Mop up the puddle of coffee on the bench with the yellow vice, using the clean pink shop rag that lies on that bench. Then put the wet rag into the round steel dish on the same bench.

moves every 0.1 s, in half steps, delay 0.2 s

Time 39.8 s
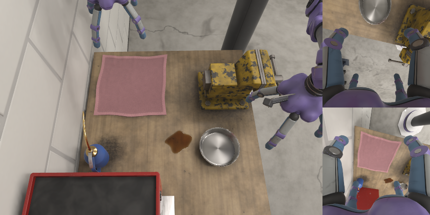C565 R457657406500600500584500446195t500390679i609500679m500609679r391500679 L588671320500600500416500554195t500610679i610500679m500390679r390500679

hold
R502508488495494496500 L505500498
R504522470485486488500 L513500494500498500500
R507540449472480482500 L524500487500496500500
R511554432462474476500 L534500482500494500500
R515562420452474473500 L546500478500492500500
R514566416448478473500 L555500475500490500500
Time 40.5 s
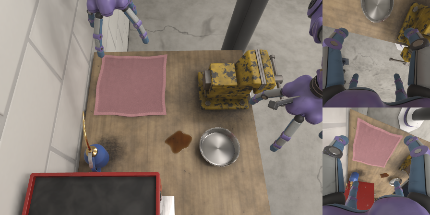C565 R458663397510599487589485457195t500390679i609500679m500609679r391500679 L592671318500600500415500553195t500610679i610500679m500390679r390500679

R513564420446488473500 L557500475500490500500
R514562424446496473500 L560500474500490500500
R510558434448504473500 L552500478500492500500
R508552446452512475500 L544500483500492500500
R507546454458516475500 L536500487500494500500
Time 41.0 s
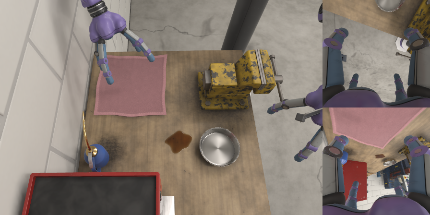C565 R463679376536577448585450485195t500390679i609500679m500609679r391500679 L607671312500600500411500545195t500610679i610500679m500390679r390500679

R507536460465518477500 L524500491500496500500
R504528470475520481500 L517500493
R500522481481520483500 L511500498500498500500
R499522485482520483500 L507500498
R500524483481526481500 L505500498
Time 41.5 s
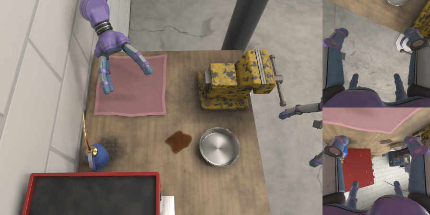C565 R464688365539549422571430492195t500390679i609500679m500609679r391500679 L614671309500600500409500541195t500610679i610500679m500390679r390500679

R500526483481532476500 L503500499
R499528485481536474500
R498526487488540475500
R498524489493542477500
R496520492498542480500
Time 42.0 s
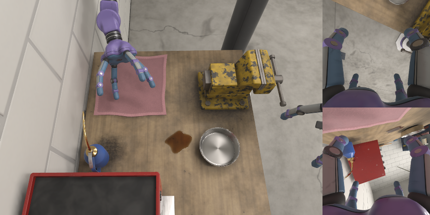C565 R463694360524529407553416488195t500390679i609500679m500609679r391500679 L615671309500600500409500541195t500610679i610500679m500390679r390500679

R498516495504538482500
R497514497510536482500
R496516501519536483500
R494518504527538484500
R497516509534532488500
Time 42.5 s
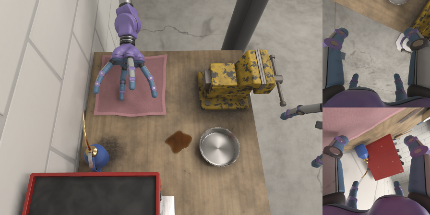C565 R461699358495530405530409470195t500390679i609500679m500609679r391500679 L615671309500600500409500541195t500610679i610500679m500390679r390500679

R497514514537524490500
R498512518541516491500
R496512524545510492500
R495510528546504495500
R494506530546500497500
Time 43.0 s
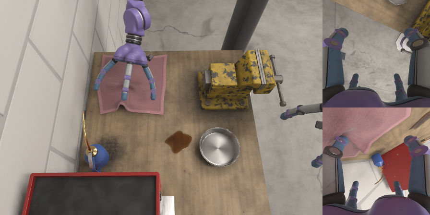C565 R460704363479560423511423437195t500391679i609500679m500609679r391500679 L615671309500600500409500541195t500610679i610500679m500390679r390500679

R495504534546494497500
R496504537547486497500
R493504538547480497500
R493502538546476497500
R493502538543470498500
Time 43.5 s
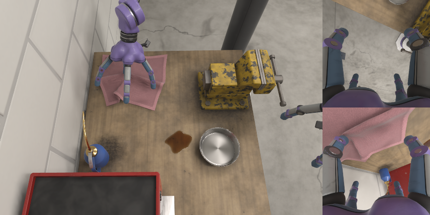C565 R459706373485587453515455412195t500391679i609500679m500609679r391500679 L615671309500600500409500541195t500610679i610500679m500390679r390500679

R493502538543462498500
R492504535540458499500
R491506531536454500500
R491508526530454500500
R490508518523460500500
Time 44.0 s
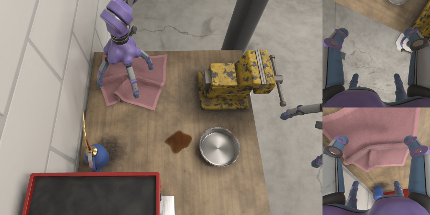C565 R459707384498599485545488412195t500390679i609500679m500609679r391500679 L615671309500600500409500541195t500610679i610500679m500390679r390500679

R492508512516472501500
R494506506508486501500
R497502503
hold
hold
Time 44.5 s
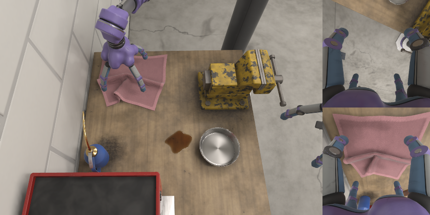C565 R457708388500600500568499427195t500390679i609500679m500609679r391500679 L615671309500600500409500541195t500610679i610500679m500390679r390500679

R502522505500502500500
R507544511500506500500
R510552514500506500500
R510550514500506500500
R507548509
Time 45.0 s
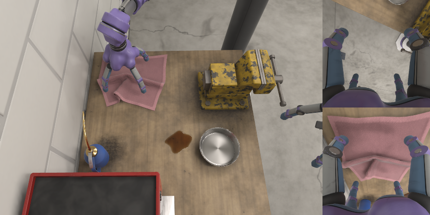C565 R458714389500600500566500425195t500390679i609500679m500609679r391500679 L615671309500600500409500541195t500610679i610500679m500390679r390500679

R501542503
R500534500
R500526500
R500516500
hold
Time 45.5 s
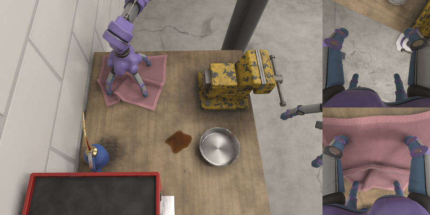C565 R459725390500600500564500423195t500390679i610500679m500610679r390500679 L615671309500600500409500541195t500610679i610500679m500390679r390500679

hold
hold
R502506501t500512500i487500500m500488500r512500500
R502502501
R502502501500500500500t500512500i487500500m500487500r513500500
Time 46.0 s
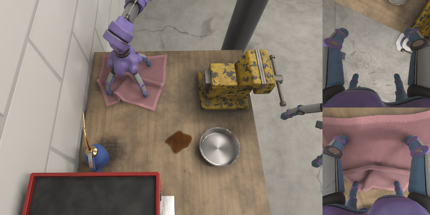C565 R459725390500600500564500423195t500390679i610500679m500610679r390500679 L615671309500600500409500541195t500610679i610500679m500390679r390500679

Rt500508500i487500500m500487500r513500500
R500502500t500506500i487500500m500487500r513500500
Rt500506500i487500500m500487500r513500500
Rt500506500i486500500m500487500r513500500
Rt500508501i486500501m500486501r514500501
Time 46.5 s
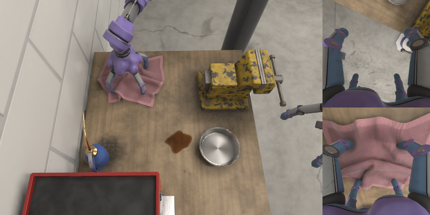C565 R459725390500600500564500423166t500405679i591500678m500591678r409500678 L615671309500600500409500541195t500610679i610500679m500390679r390500679

Rt500508501i486500501m500486501r514500501
Rt500509500i486500500m500487500r513500500
Rt500509500i488500500m500488500r512500500
Rt500510500i488500500m500488500r512500500
Rt500510500i488500500m500488500r512500500
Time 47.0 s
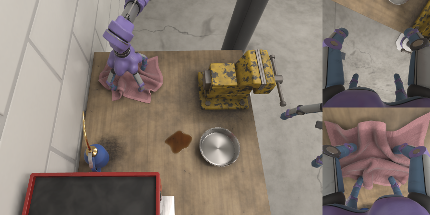C565 R459725390500600500564500423137t500416679i573500678m500573679r426500679 L615671309500600500409500541195t500610679i610500679m500390679r390500679

Rt500510500i488500500m500488500r512500500
Rt500511500i488500500m500488500r512500500
Rt500512500i488500500m500488500r512500500
R502502501t500512500i488500500m500488500r512500500
Rt500512500i489500500m500488500r512500500
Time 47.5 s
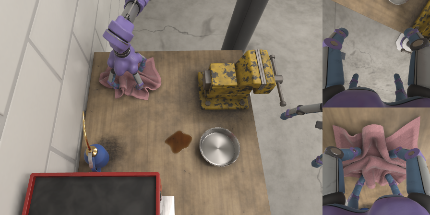C565 R459725390500600500564500423106t500432679i558500679m500557679r442500679 L615671309500600500409500541195t500610679i610500679m500390679r390500679

Rt500512500i489500500m500488500r512500500
R500502500t500513500i489500500m500488500r512500500
Rt500513500i489500500m500488500r512500500
Rt500513500i488500500m500488500r512500500
Rt500513500i488500500m500488500r512500500
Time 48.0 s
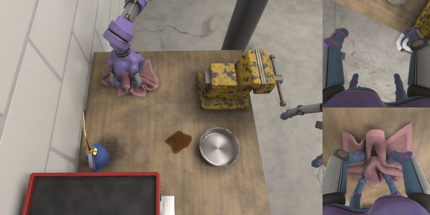C565 R459724390500600500564500423067t500452679i541500679m500539679r460500679 L615671309500600500409500541195t500610679i610500679m500390679r390500679

Rt500513500i488500500m500487500r512500500
Rt500514500i487500500m500487500r513500500
R500502500t500514499i487500499m500486499r513500499
Rt500504499i488500499m500496498r510500499
R500502500t500514493i481500491m500480490r518500491
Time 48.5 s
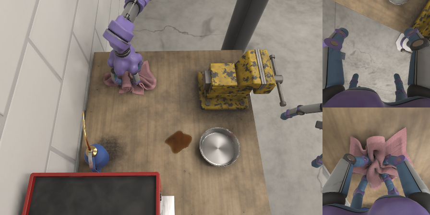C565 R459724390500600500564500423040t500467681i529500681m500527681r473500680 L615671309500600500409500541195t500610679i610500679m500390679r390500679

R500490500t500524488i468500481m500466480r531500481
R502474494496500501500t500530484i460500473m501457473r539500473
R505448479491502501500i463501475m501461474r536499476
R511432462489502502500
R525434441487502502500
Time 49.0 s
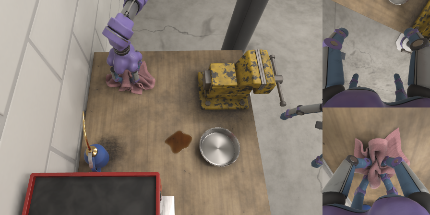C565 R460718388500600497564498423026t500475678i522499679m499521679r481501678 L615671309500600500409500541195t500610679i610500679m500390679r390500679

R538450426487502500500
R545460418487502500500
R548464415487502500500
R552468418489502501500
R554474417492504499500
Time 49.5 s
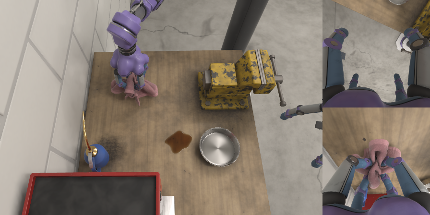C565 R468706371499599486562490423026t500476678i522500679m499521679r481501678 L615672309500600500409500541195t500610679i610500679m500390679r390500679

R558482418492504499500
R560488419492504499500
R564492420492504499500
R564494419494504500500m501462474
R565494421494504498500
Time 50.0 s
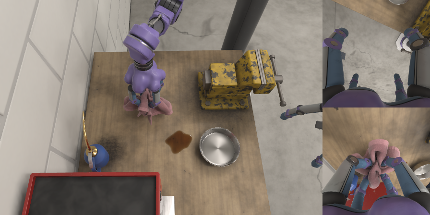C565 R485700346500598479560483422026t500476678i522500679m499521680r481501678 L615671309500600500409500541195t500610679i610500679m500390679r390500679

R565496423494506498500
R565504423494506500500
R564514425494506500500
R553520440
R537522456
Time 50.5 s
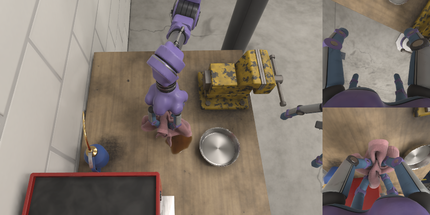C565 R501700327500597477557480420026t500476678i522500679m499521680r482502678 L615671309500600500409500541195t500610679i610500679m500390679r390500679

R517514476496502499500
R505506493
hold
hold
R498500499497502501500
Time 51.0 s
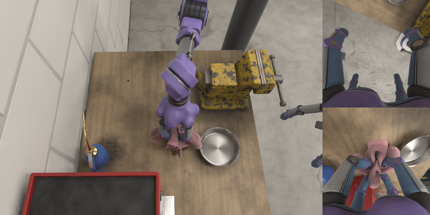C565 R507703319501597475555479419026t500476677i522500679m499521680r482502678 L615671309500600500409500541195t500610679i610500679m500390679r390500679

hold
R500500500
hold
hold
hold
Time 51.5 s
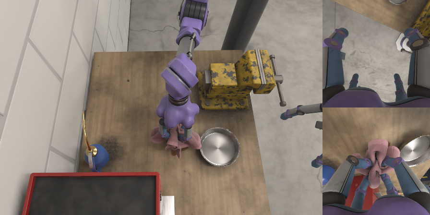C565 R507703319500597474555479419025t500476677i522500679m499521680r482502678 L615671309500600500409500541195t500610679i610500679m500390679r390500679

hold
hold
hold
hold
hold
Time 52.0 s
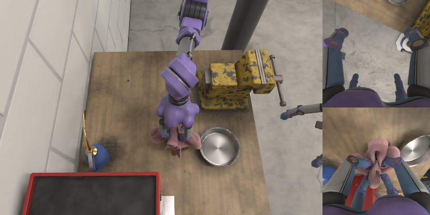C565 R507703319500597474555479419025t500476677i522500679m499521680r482502678 L615671309500600500409500541195t500610679i610500679m500390679r390500679

hold
hold
hold
hold
hold
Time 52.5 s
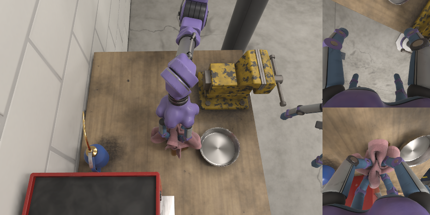C565 R507703319500597474555479419025t500476677i522500679m499521680r482502678 L615671309500600500409500541195t500610679i610500679m500390679r390500679

hold
hold
hold
hold
hold
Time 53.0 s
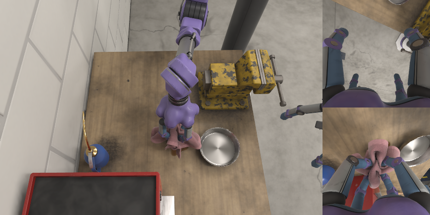C565 R507703319500597474555479419025t500476677i522500679m499521680r482502678 L615671309500600500409500541195t500610679i610500679m500390679r390500679

hold
hold
hold
hold
hold
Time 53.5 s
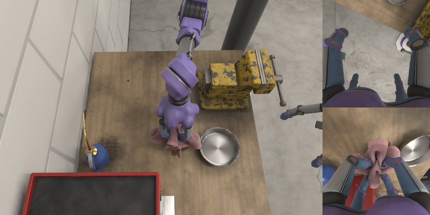C565 R507703319500597474555479419025t500476677i522500679m499521680r482502678 L615671309500600500409500541195t500610679i610500679m500390679r390500679

hold
hold
hold
hold
hold
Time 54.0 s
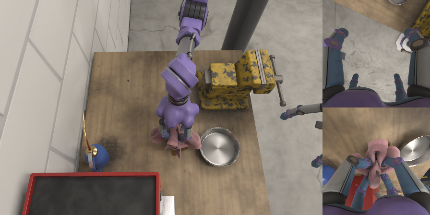C565 R507703319500597474555479419025t500476677i522500679m499521680r482502678 L615671309500600500409500541195t500610679i610500679m500390679r390500679

hold
hold
hold
hold
hold
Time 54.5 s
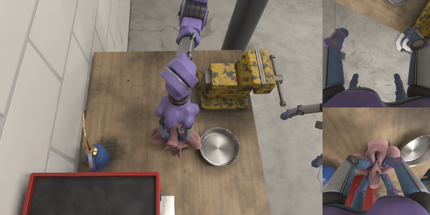C565 R507703319500597474555479419025t500476677i522500679m499521680r482502678 L615671309500600500409500541195t500610679i610500679m500390679r390500679

hold
R498524499
R496552501498504499500
R495578502
R493584502498504499500
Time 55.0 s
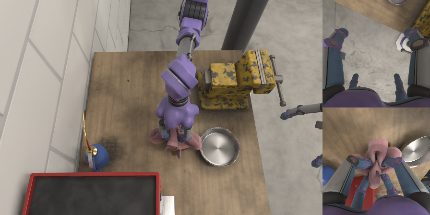C565 R507708319500597474554478419025t500476677i522500679m500521680r482502678 L615671309500600500409500541195t500610679i610500679m500390679r390500679

R496574501498504499500
R499550497497504501500
R506526494
R511514491497502501500
R519514507497502501500
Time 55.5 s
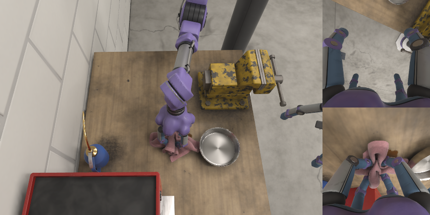C565 R506723319499596473552478418025t500477677i522500678m500521680r482502678 L615671309500600500409500541195t500610679i610500679m500390679r390500679

R519514530497504501500
R503514546499504502500 L500500500
R482514547499504502500
R461514516499502502500 L498500499
R448512478499502502500
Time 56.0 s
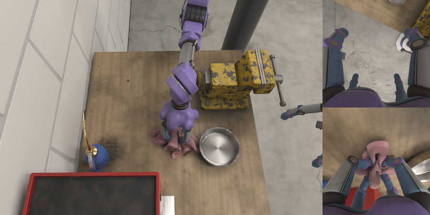C565 R508723324497596471551477417025t500477677i522500678m500522680r482503678 L615671309500600500409500541195t500610679i610500679m500390679r390500679

R458512450499504502500
R477512437497504501500i465500477
R504512434496504501500
R525512439
R547512470497502503500 L499502497
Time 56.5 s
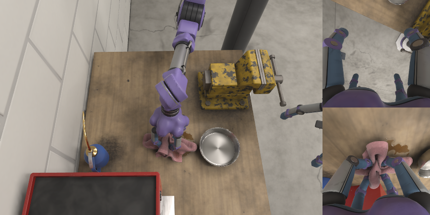C565 R499723315496595470549475416025t500477677i522500678m500522680r482502678 L615671309500600500409500541195t500610679i610500679m500390679r390500679

R557512505
R550514539
R539514560500502500500 L500500500
R524514572504502499500
R511514573504502499500
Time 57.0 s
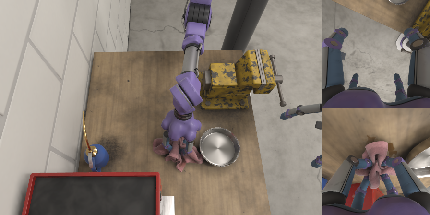C565 R510723314494594468549475417025t500477677i522500678m500522680r482503678 L615671309500600500409500541195t500610679i610500679m500390679r390500679

R490514566504502499500 L500500500
R468512555506502502500
R450514523506504502500
R441514488
R444512459
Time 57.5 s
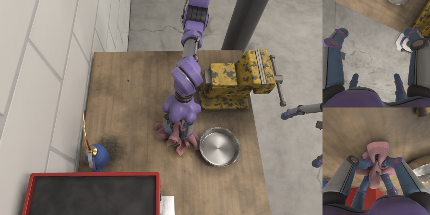C565 R508723329493595469548476415025t500478677i522500678m500522680r482503678 L615671309500600500409500541195t500610679i610500679m500390679r390500679

R459512441502504501500r532497477
R479512431
R499512430497504501500
R522512438497504501500 L498502499
R539506448
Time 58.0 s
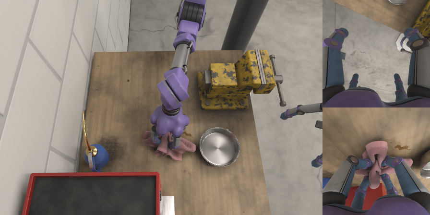C565 R499723314493595471546477414025t500477677i522499678m500522680r482503678 L615671309500600500409500541195t500610679i610500679m500390679r390500679

R543480462
R534446476500502500500 L501500498
R525414488500504500500
R522396493502504501500
R525396496504504501500 L500500500
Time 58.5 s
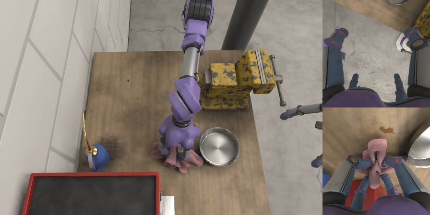C565 R507715306492596472545478413025t500477677i522499678m500522680r482502678 L615671309500600500409500541195t500610679i610500679m500390679r390500679

R528398497504504501500
R532420500504502501500
R534446501504502499500
R521474501
hold
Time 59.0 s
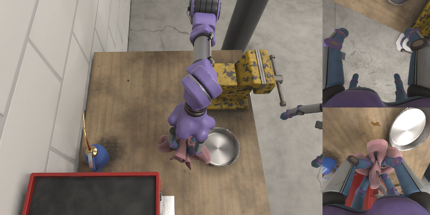C565 R514691306491596474543480412025t500477677i522499678m500521680r482502678 L615671309500600500409500541195t500610679i610500679m500390679r390500679

hold
R501500498
hold
hold
hold
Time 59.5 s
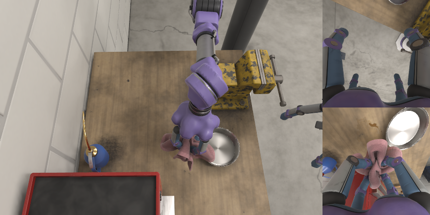C565 R516689305491596475543481411025t500477677i522499678m500521680r482502678 L615671309500600500409500541195t500610679i610500679m500390679r390500679

hold
hold
hold
hold
hold
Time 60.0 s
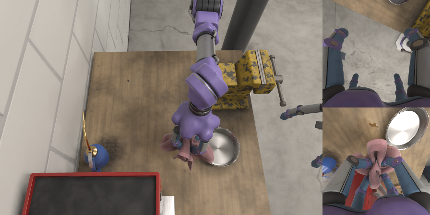C565 R516689305491597475543481411025t500477677i522499678m500521680r482502678 L615671309500600500409500541195t500610679i610500679m500390679r390500679

hold
hold
hold
hold
hold
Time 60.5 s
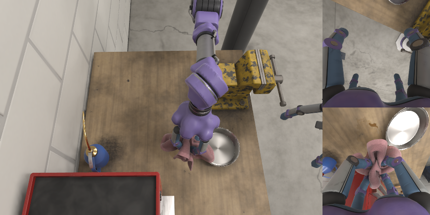C565 R516689305491597475543481411025t500477677i522499678m500521680r482502678 L615671309500600500409500541195t500610679i610500679m500390679r390500679

hold
hold
hold
hold
hold
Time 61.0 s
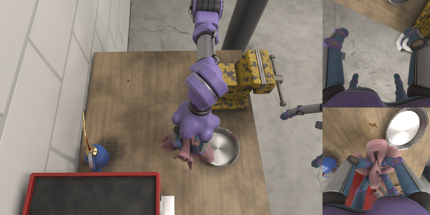C565 R516689305491597475543481411025t500477677i522499678m500521680r482502678 L615671309500600500409500541195t500610679i610500679m500390679r390500679

hold
hold
hold
R499504502
R497520514503500499500
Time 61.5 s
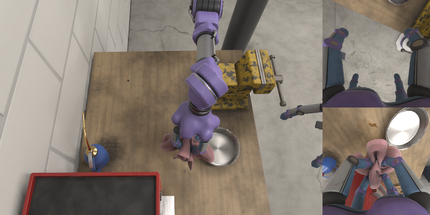C565 R516689305491597475543481411025t500477677i522499678m500521680r482502678 L615671309500600500409500541195t500610679i610500679m500390679r390500679

R493542527505498498500
R489566543508496496500
R488584553510496495500
R488594553511494493500
R491596545509494493500
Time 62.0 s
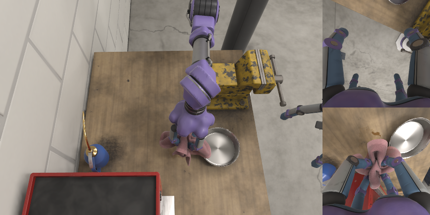C565 R515700313494598479544484412025t500477678i522499679m500521680r482502678 L615671309500600500409500541195t500610679i610500679m500390679r390500679

R492590535506496494500
R496576524506496496500
R502550518504496495500
R509524518504498495500
R514514520505498498500
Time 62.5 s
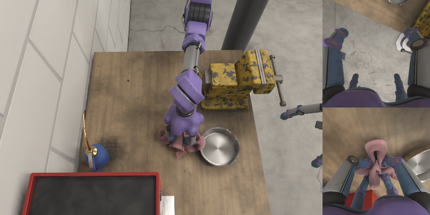C565 R513722322500599485548487413025t500477678i522499679m500521680r483502677 L615671309500600500409500541195t500610679i610500679m500390679r390500679

R519512524505496498500
R524512529506496496500
R523512538506496496500
R511512548505496498500
R492512552506498500500
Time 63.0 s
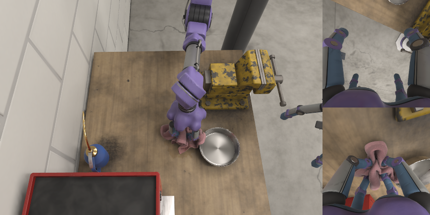C565 R517723328503599487550487414025t500477677i522500679m500521680r483502677 L615671309500600500409500541195t500610679i610500679m500390679r390500679

R467512527506504502500
R454512493506506502500
R468510459503508503500
R492506442501508504500
R510486446499506504500
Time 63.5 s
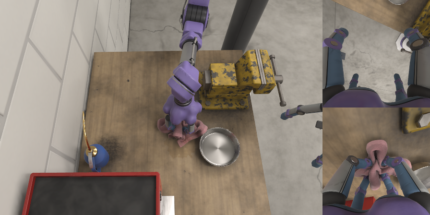C565 R512723333502599489549489413025t500477678i522499679m500521680r483502677 L615671309500600500409500541195t500610679i610500679m500390679r390500679

R516460459499504504500
R519428470497504503500
R523404476497504503500
R524396479496504505500
R527396478
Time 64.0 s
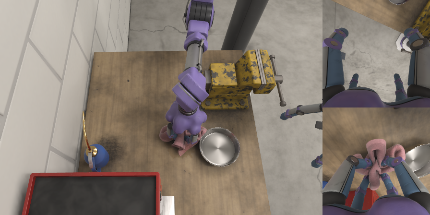C565 R516710321498599487545489411025t500477678i522499679m500521680r483502677 L615671309500600500409500541195t500610679i610500679m500390679r390500679

R545408475499502504500
R563426471497504503500
R584464470497506503500
R594494473
R583516480497504501500
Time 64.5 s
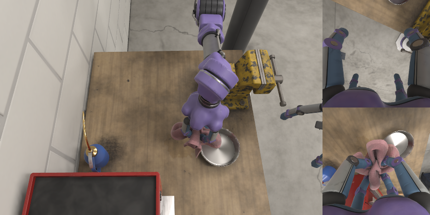C565 R527689315495599485543488410025t500477678i522499679m500521680r483502677 L615671309500600500409500541195t500610679i610500679m500390679r390500679

R560522485497504501500
R530516493
R510506497
hold
hold
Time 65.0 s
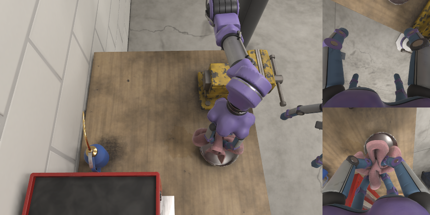C565 R543692311493599484541488409025t500477678i522499679m501521680r483502677 L615671309500600500409500541195t500610679i610500679m500390679r390500679

hold
hold
hold
hold
hold
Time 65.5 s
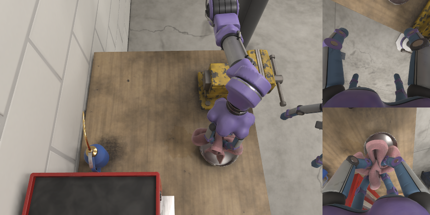C565 R543693311494599484541488410025t500477678i522499679m501521680r483502677 L615671309500600500409500541195t500610679i610500679m500390679r390500679

hold
hold
hold
hold
hold
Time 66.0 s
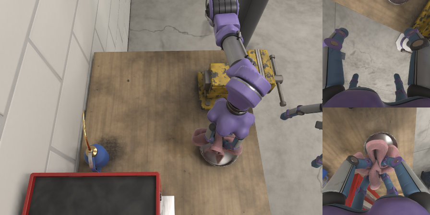C565 R543693311494599484541488410025t500477678i522499679m501521680r483502677 L615671309500600500409500541195t500610679i610500679m500390679r390500679

hold
hold
hold
hold
hold
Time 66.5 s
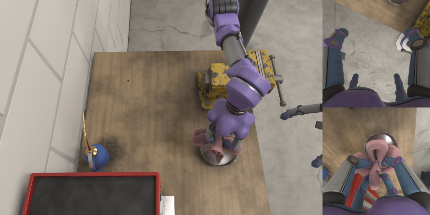C565 R543693311494599484541488410025t500477678i522499679m501521680r483502677 L615671309500600500409500541195t500610679i610500679m500390679r390500679

hold
hold
hold
hold
hold
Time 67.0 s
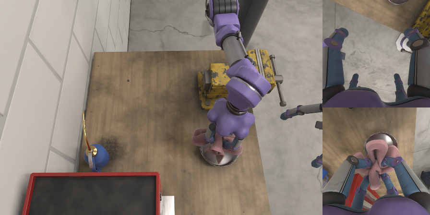C565 R543693311494599484541488410025t500477678i522499679m501521680r483502677 L615671309500600500409500541195t500610679i610500679m500390679r390500679

hold
hold
hold
hold
hold
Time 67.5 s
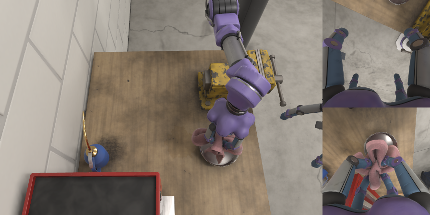C565 R543693311494599484541488410025t500477678i522499679m501521680r483502677 L615671309500600500409500541195t500610679i610500679m500390679r390500679

hold
R515518499500504500500
R530540500
R529570502497504501500
R518588504497506501500
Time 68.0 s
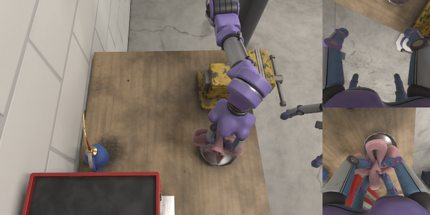C565 R545695311494599484540488409025t500477678i522498679m501521680r483502677 L615671309500600500409500541195t500610679i610500679m500390679r390500679

R507586505
R504570501498504499500
R502550501498504499500
R499532502499504502500
R500516500
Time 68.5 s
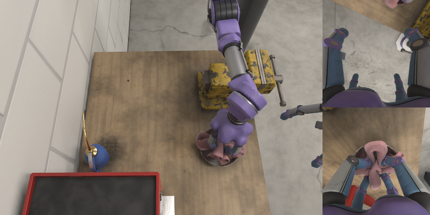C565 R549715311493598483537487408025t500477678i522498679m501521680r483502677 L615671309500600500409500541195t500610679i610500679m500390679r390500679

R500506500
hold
hold
R500500500500500500500t500522487i465502477m499463475r530498479
R500496500t500508494i481502487m499480486r514498489
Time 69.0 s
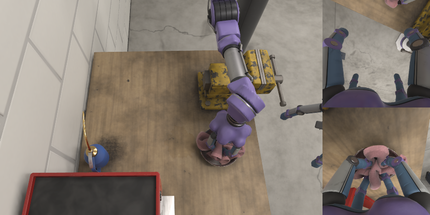C565 R548718311492598483536487408025t500477678i522498679m501521680r483502677 L615671309500600500409500541195t500610679i610500679m500390679r390500679

R500492500t500482500i514502498m499514497r481498500
R500488500t500471501i532502500m499538499r464498501
R499480502t500464502i538502501m499540500r455498502
R501468503t500469500i537501500m500536500r463499501
R501450503499500502500t500486500i519500500m500515500r482499500
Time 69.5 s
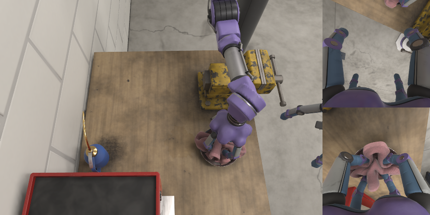C565 R548716311492598484536487408066t500456678i540500678m500541678r462501678 L615671309500600500409500541195t500610679i610500679m500390679r390500679

R501432503499498504500t500498500i510500500m500504500r495500500
R502420507499498504500i500500501m500498501r501500501
R502416513499500504500i497500500
R500418523498500506500i496500500
R501422534498498506500i497500500m500499500
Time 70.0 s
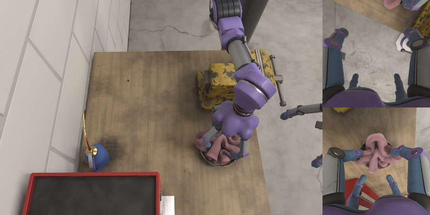C565 R549699313490598482537487408107t500437679i566500679m500563679r437500679 L615671309500600500409500541195t500610679i610500679m500390679r390500679

R502436532498498506500
R500454523
R500478513501500503500
R499492504
hold
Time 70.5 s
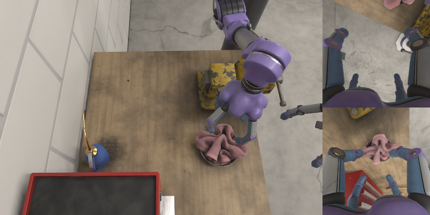C565 R549682320486597479539486409105t500438679i563500679m500562679r437500679 L615671309500600500409500541195t500610679i610500679m500390679r390500679

hold
hold
hold
hold
hold
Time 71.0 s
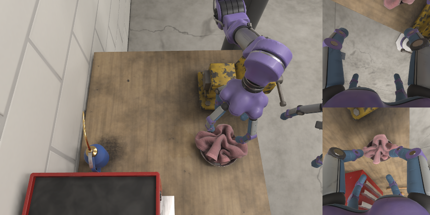C565 R549682320486597480539487409105t500438679i563500679m500562679r437500679 L615671309500600500409500541195t500610679i610500679m500390679r390500679

hold
hold
hold
hold
hold
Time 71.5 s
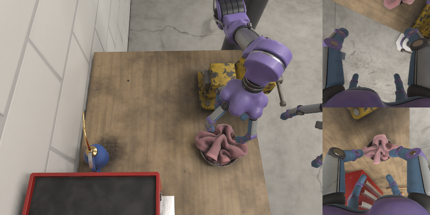C565 R549682320486597480539487409105t500438679i563500679m500562679r437500679 L615671309500600500409500541195t500610679i610500679m500390679r390500679

hold
hold
hold
hold
hold
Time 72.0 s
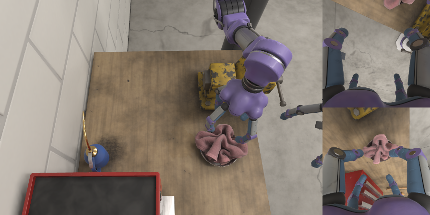C565 R549682320486597480539487409105t500438679i563500679m500562679r437500679 L615671309500600500409500541195t500610679i610500679m500390679r390500679

done
